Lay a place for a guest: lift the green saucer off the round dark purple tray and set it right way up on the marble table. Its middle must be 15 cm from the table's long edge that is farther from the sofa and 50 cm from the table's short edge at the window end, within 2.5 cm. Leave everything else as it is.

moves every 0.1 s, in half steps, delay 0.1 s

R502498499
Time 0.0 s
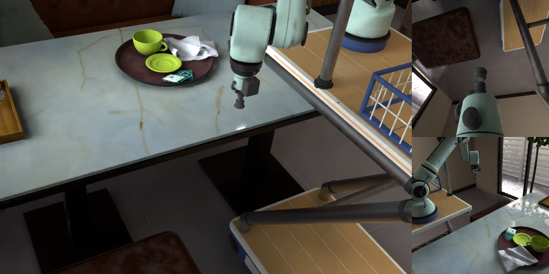C540 R534657468500600500588500547040e568555540

R498500514
R490504535
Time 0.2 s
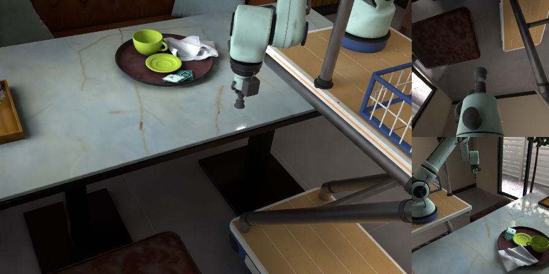C540 R534657469500600500588500547040e568555541

R481510559
R474514582
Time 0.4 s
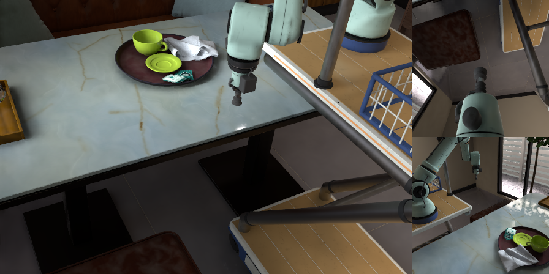C540 R532659476500600500588500547040e567554544

R470514597
R469516600e487486559
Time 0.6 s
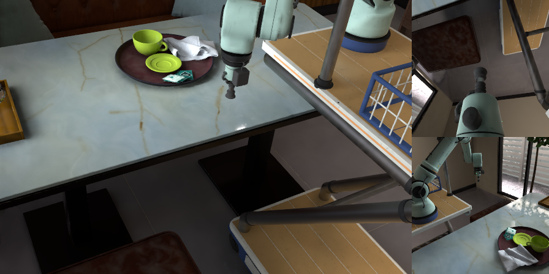C540 R528660486500600500588500547040e566551550

R467518601e485490559
R465518602e488492556
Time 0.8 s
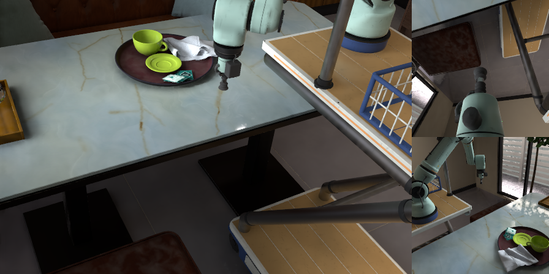C540 R524663498500600500588500547040e565550556

R467518601e489494553
R467518601e488498551
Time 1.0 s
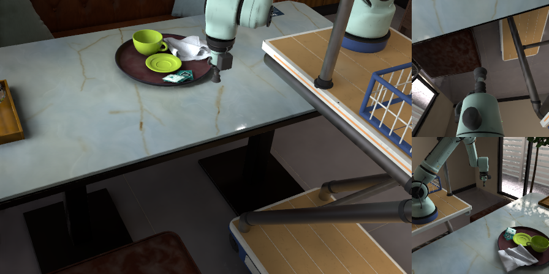C540 R520665509500600500588500547040e564550562

R468518598e488500551
R469520600e488502551
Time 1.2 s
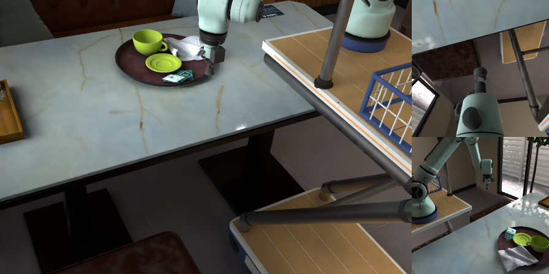C540 R516667520500600500588500547040e562550568

R467520601e486506552
R466522599e485510553
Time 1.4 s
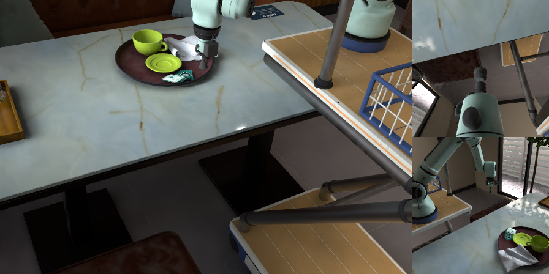C540 R512670531500600500588500547040e561550574

R468524598e485512553
R468524598e485514553
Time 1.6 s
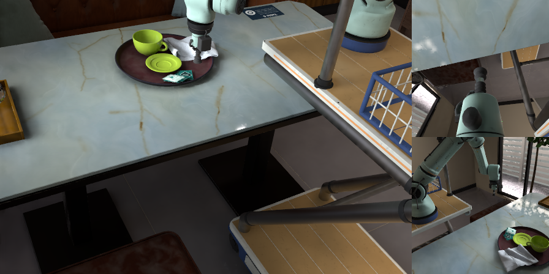C540 R509672542500600500588500547040e559552580

R466524599e486518555
R468524598e486522555
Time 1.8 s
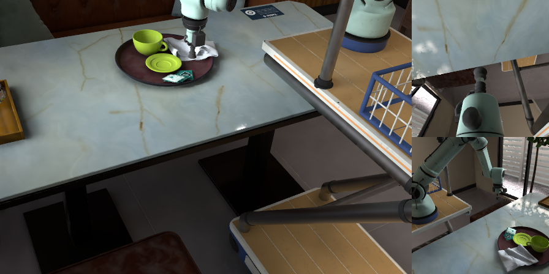C540 R505675553500600500588500547040e557554586

R468526598e486524555
R468528598e486528555
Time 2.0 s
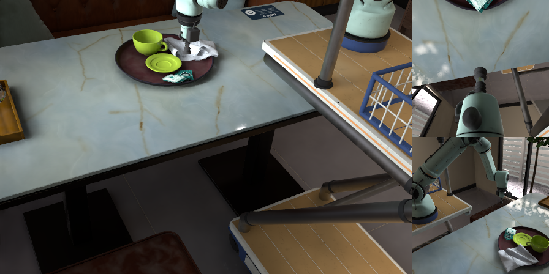C540 R501678564500600500588500547040e556556593

R468532598e485532558
R469534596e485536558
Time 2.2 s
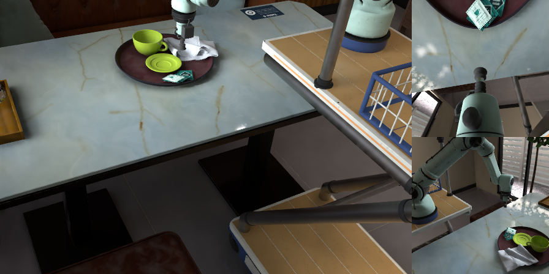C540 R497682575500600500588500547040e554560599

R469534596e486540557
R468538594e486544555
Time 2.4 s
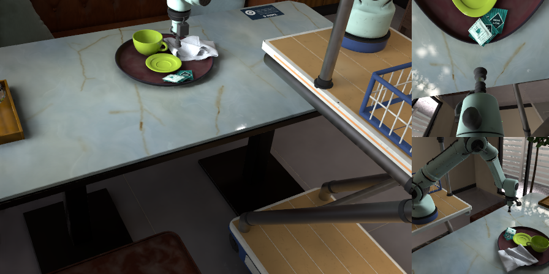C540 R493686586500600500588500547040e552565606

R469542591e486550552
R471548590e486554552
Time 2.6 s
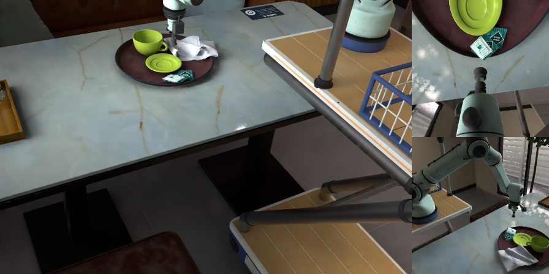C540 R490691596500600500588500547040e551570612

R475552584e487558548
R478554572
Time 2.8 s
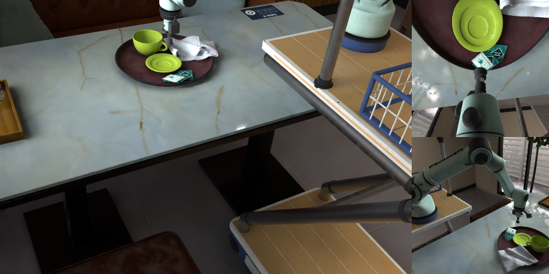C540 R487697606500600500588500547040e549577617

R483548554
R490536535
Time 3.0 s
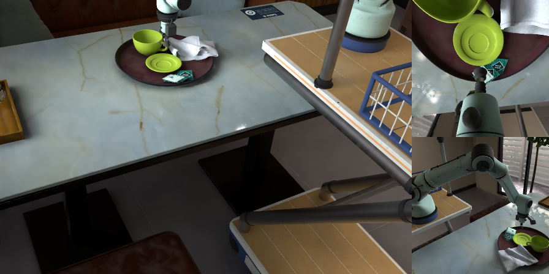C540 R484703612501600500588500547040e548583621

R494520516
R498506505
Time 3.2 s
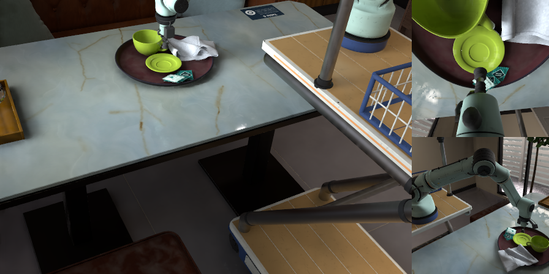C540 R483706615500600500588500547040e547586622

hold
hold
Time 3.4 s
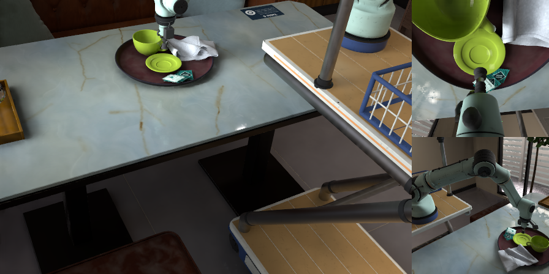C540 R483706615500600500588500547040e547586622

R504498498
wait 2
R503496497
hold
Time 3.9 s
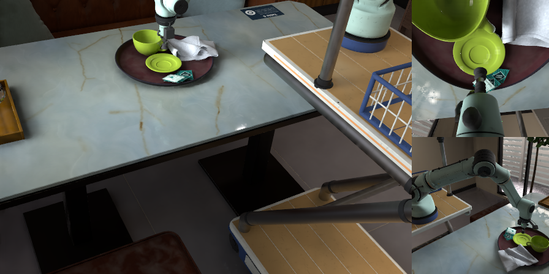C540 R484706615500600500588500547040e547586621

R504496498
hold
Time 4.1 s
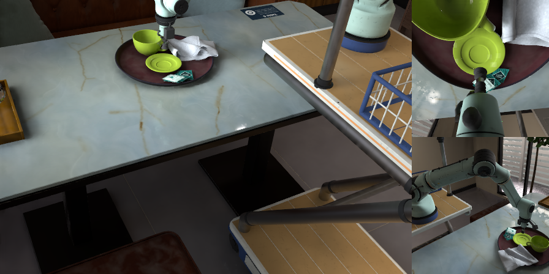C540 R484706615500600500588500547040e547585621

hold
R502516499
R502536499
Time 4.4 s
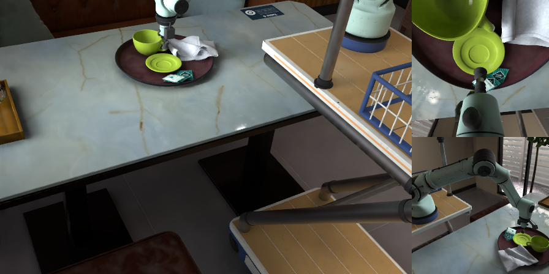C540 R484707615500600500588500547040e547586621

R502552499
R501556497
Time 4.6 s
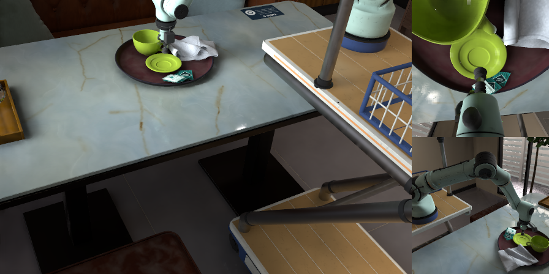C540 R484713615500600500588500547040e545591621

R502550499e487542501
R502542499
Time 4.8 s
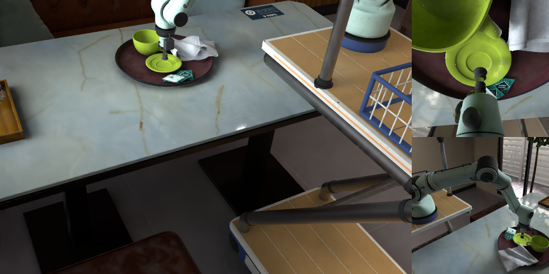C540 R484719615501600500588500547040e543596621

R502528499
R502518499
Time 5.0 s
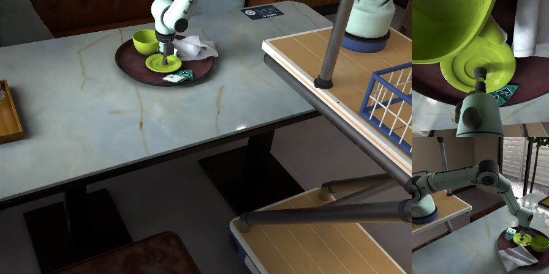C540 R484723615500600500588500547040e542599620

R502508499
hold
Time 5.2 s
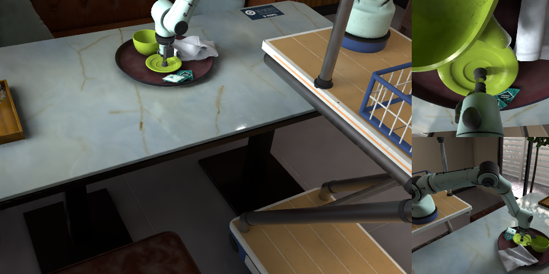C540 R484724615500600500588500547040e542600620

hold
R502500499500500500460
hold
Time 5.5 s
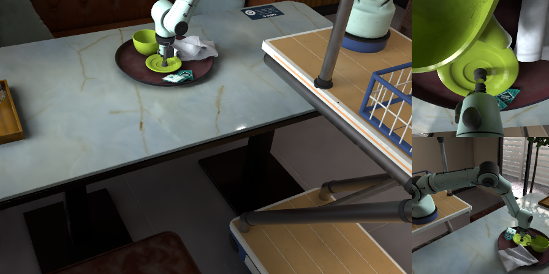C540 R484724615500600500588500547040e542600620

hold
hold
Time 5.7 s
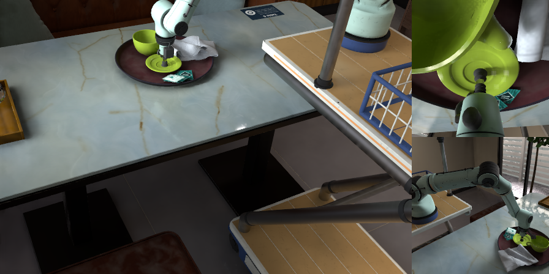C540 R484725615500600500588500547000e542600620

hold
hold
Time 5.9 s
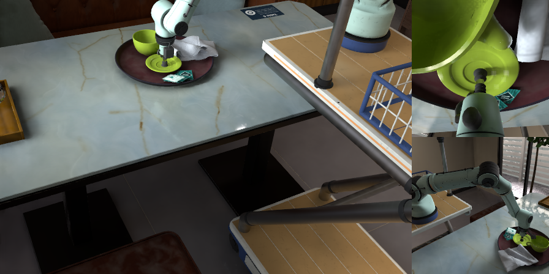C540 R484725615500600500588500547000e542600620

hold
hold
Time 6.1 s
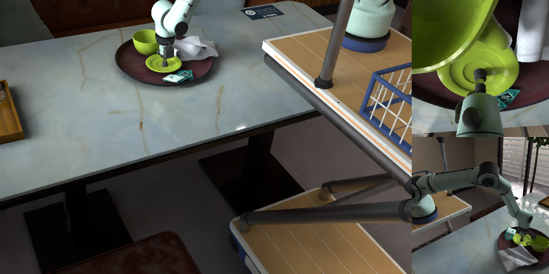C540 R484725615500600500588500547000e542600620

hold
hold
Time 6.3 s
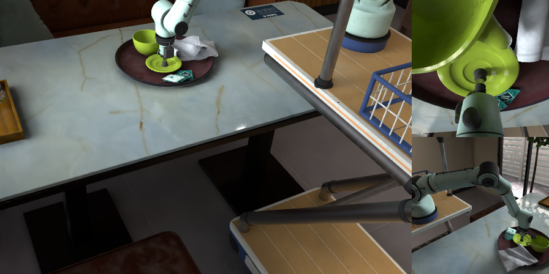C540 R484725615500600500588500547000e542600620

hold
R500498500
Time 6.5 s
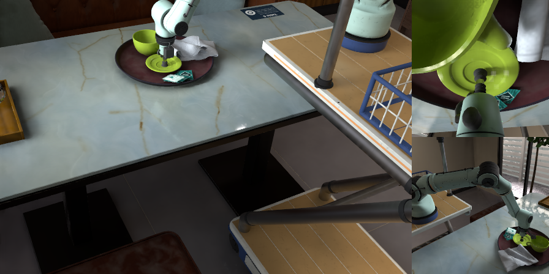C540 R484725615500600500588500547000e542600620

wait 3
R501488493
R503474483
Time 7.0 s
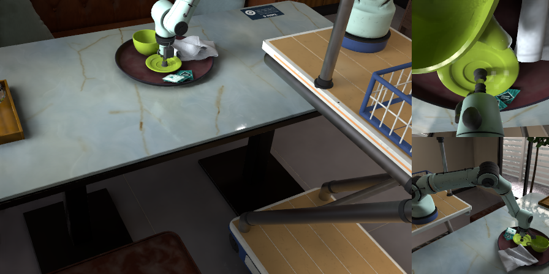C540 R484724615500600500588500547000e542599620

R505456473
R506444464
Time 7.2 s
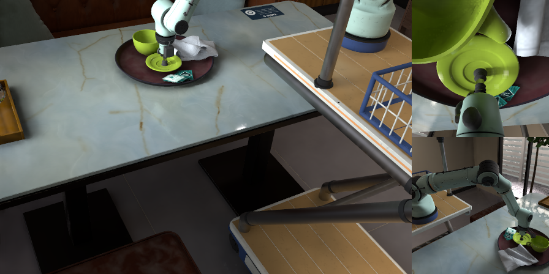C540 R484721612500600500588500547000e543595618

R504438446
R495440427e504454465
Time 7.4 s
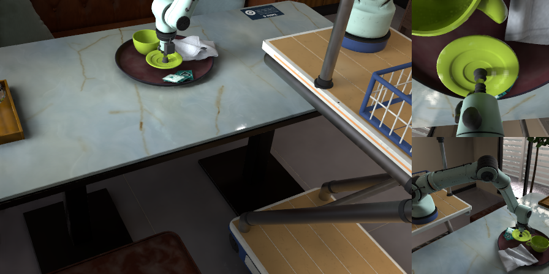C540 R485715608500600500588500547000e543589615

R485452410e495472456
R478470404e489490448
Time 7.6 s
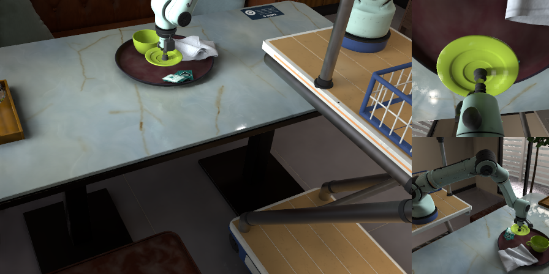C540 R484709599500600500588500547000e543585610

R472482401e482504442
R470492400e481516443
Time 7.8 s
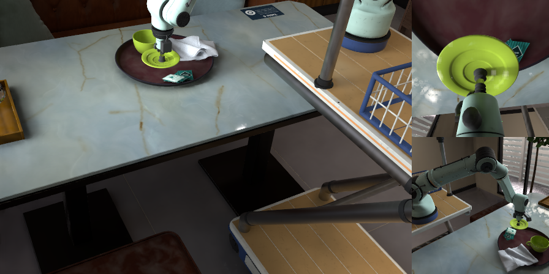C540 R481706588500600500588500547000e541586604

R468496400
R467498399
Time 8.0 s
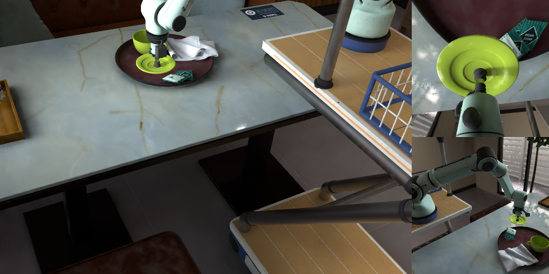C540 R477706577500600500588500547000e539588597

R465498399
R468500400
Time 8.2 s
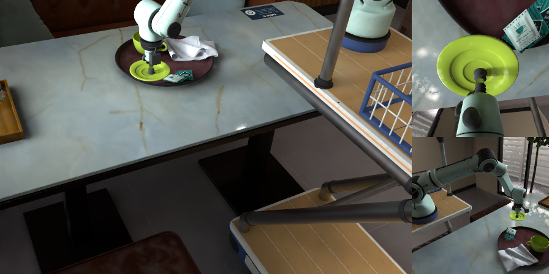C540 R473706566500600500588500547000e537592590

R468500400
R468506400
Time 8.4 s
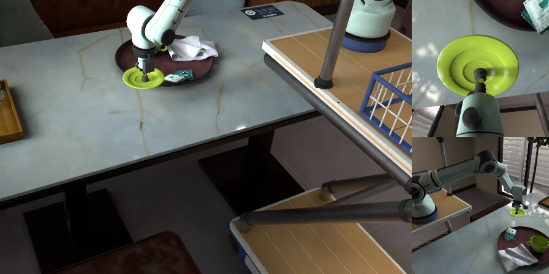C540 R470706555501600500588499547000e535596583

R469516402e489560437
R468526407e491572436
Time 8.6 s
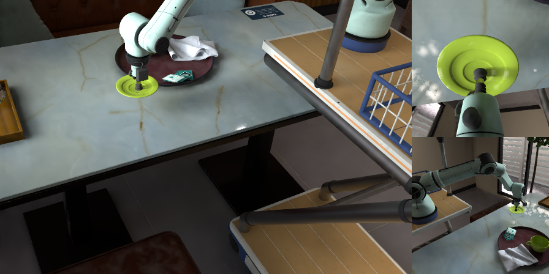C540 R466707544501600500588499547000e534603576

R473540422e496578438
R482550440e499580445
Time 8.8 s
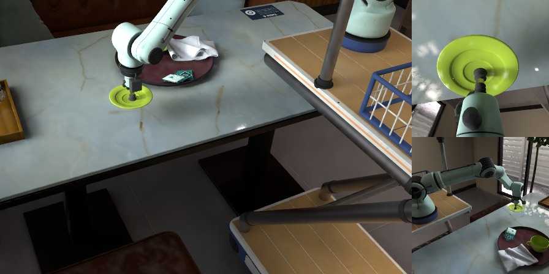C540 R462711534501600500588499547000e534612568

R489546466
R496536486
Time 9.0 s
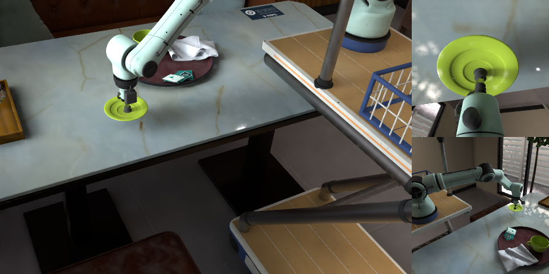C540 R461717529501600500588499547000e534620564

R500518496
hold
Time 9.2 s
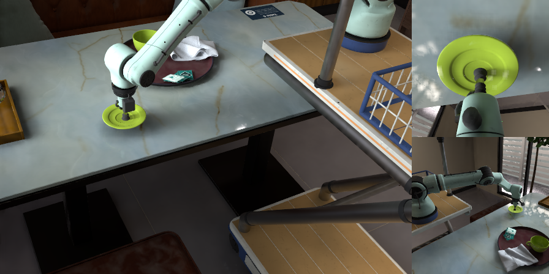C540 R460721528501600500588500547000e534622563

hold
hold
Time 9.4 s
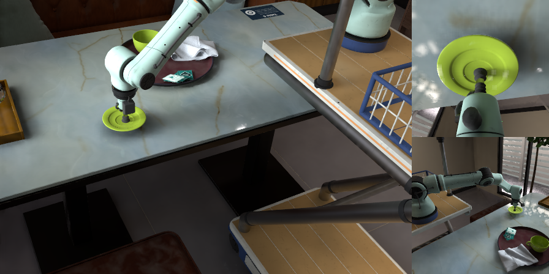C540 R460721528500600500588500547000e534622563

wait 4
R501506502
R501516502
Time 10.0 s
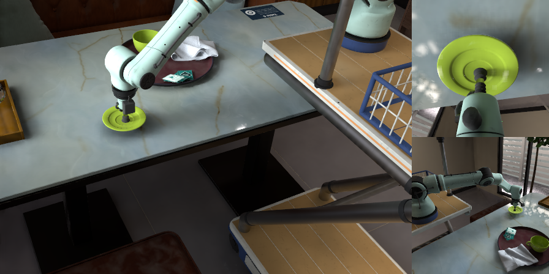C540 R460721528500600500588500547000e534623563

R502518499
R501514497
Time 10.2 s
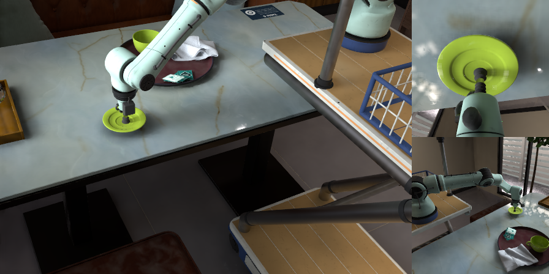C540 R460723528500600500588500547000e534625562

R502510499
R502504499
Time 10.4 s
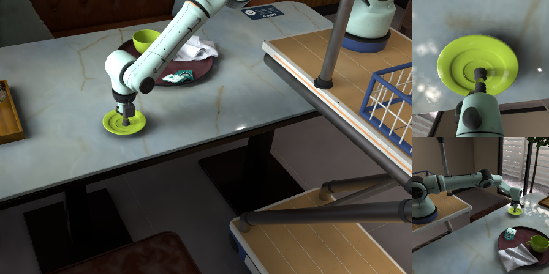C540 R460725528500600500588500547000e534626562

hold
R502500499
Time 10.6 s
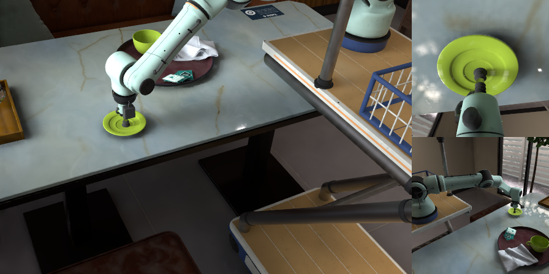C540 R460725528500600500588500547000e534626562

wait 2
R502502499500500500530
hold
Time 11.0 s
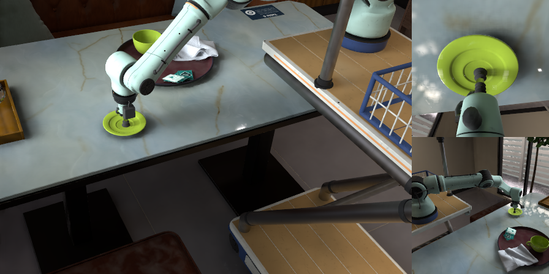C540 R460725528500600500588500547000e534626562

hold
hold
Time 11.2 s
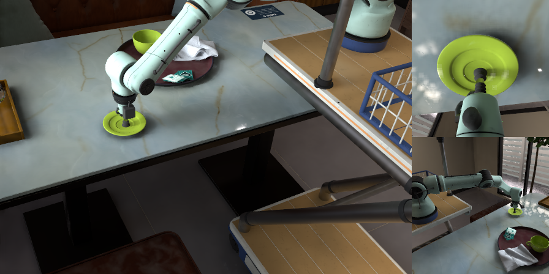C540 R460726528500600500588500547040e534627562

R502498499
hold
R502492499
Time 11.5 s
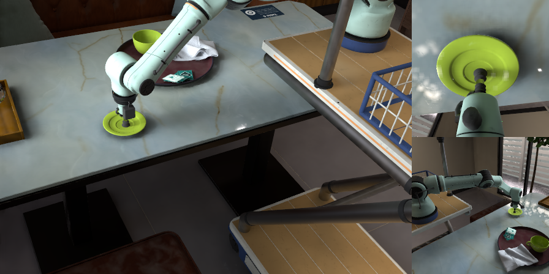C540 R460726528500600500588500547040e534626562

R502482499
R503464501
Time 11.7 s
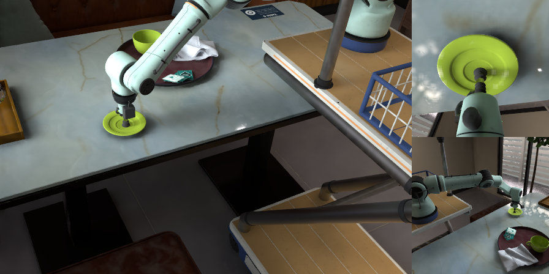C540 R460724528500600500588500547040e534625562

R505446502
R510430502
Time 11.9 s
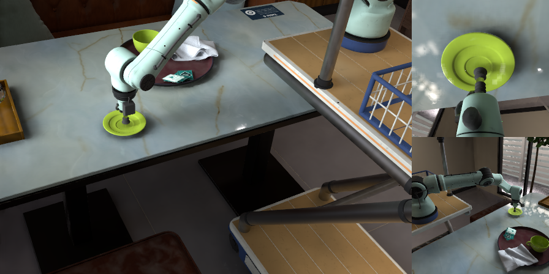C540 R461719528500600500588500547040e534619563

R515416504e501416526
R523410507e505410531
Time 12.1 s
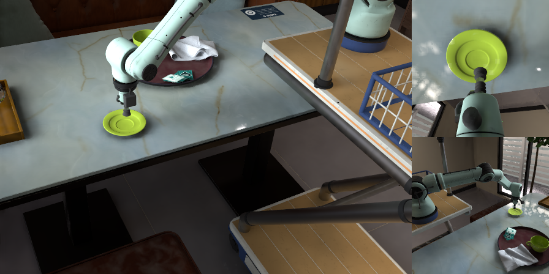C540 R462710529500600500588500547040e534610566

R530418508e510412526
R530434508e512428521
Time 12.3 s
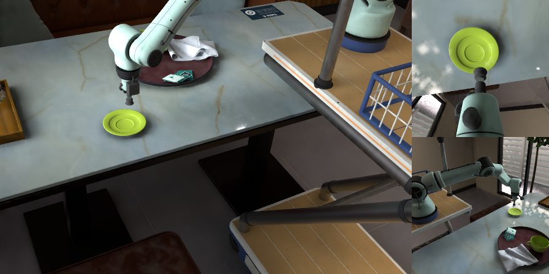C540 R465701530500600500588500547040e535600569

R527454505
R518472505
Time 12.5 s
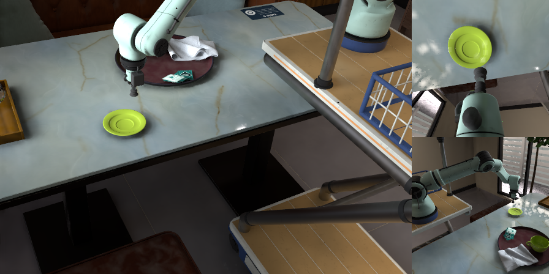C540 R468696530500600500588500547040e537594571

hold
hold
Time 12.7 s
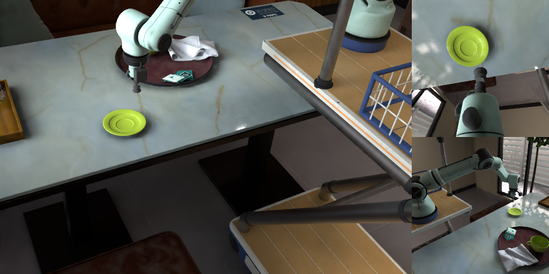C540 R469694531500600500588500547040e537592571

hold
hold
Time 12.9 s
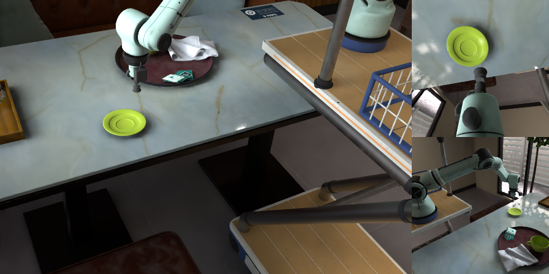C540 R469694531500600500588500547040e537592571

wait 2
R503496497
hold
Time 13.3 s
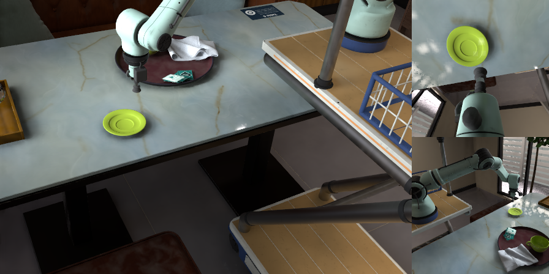C540 R469694531500600500588500547040e537592571

hold
R503498501
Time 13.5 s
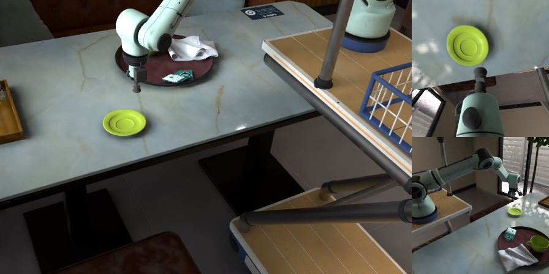C540 R469694530500600500588500547040e537592571

hold
hold
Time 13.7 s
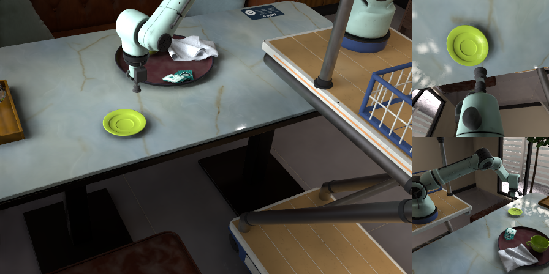C540 R469694531500600500588500547040e537592571

hold
hold
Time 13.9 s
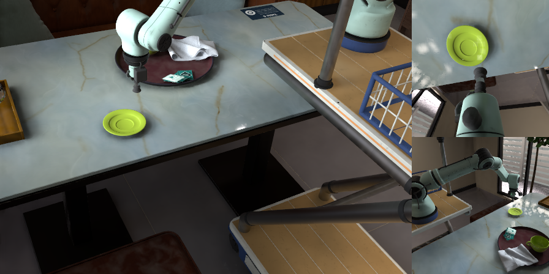C540 R469694531500600500588500547040e537592571

hold
hold
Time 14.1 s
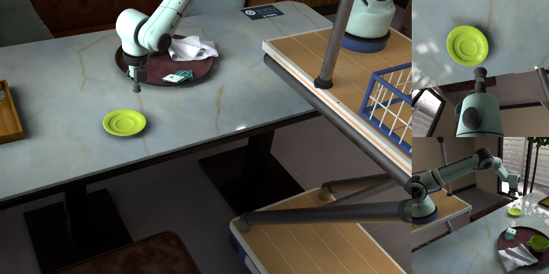C540 R469694531500600500588500547040e537592571

done
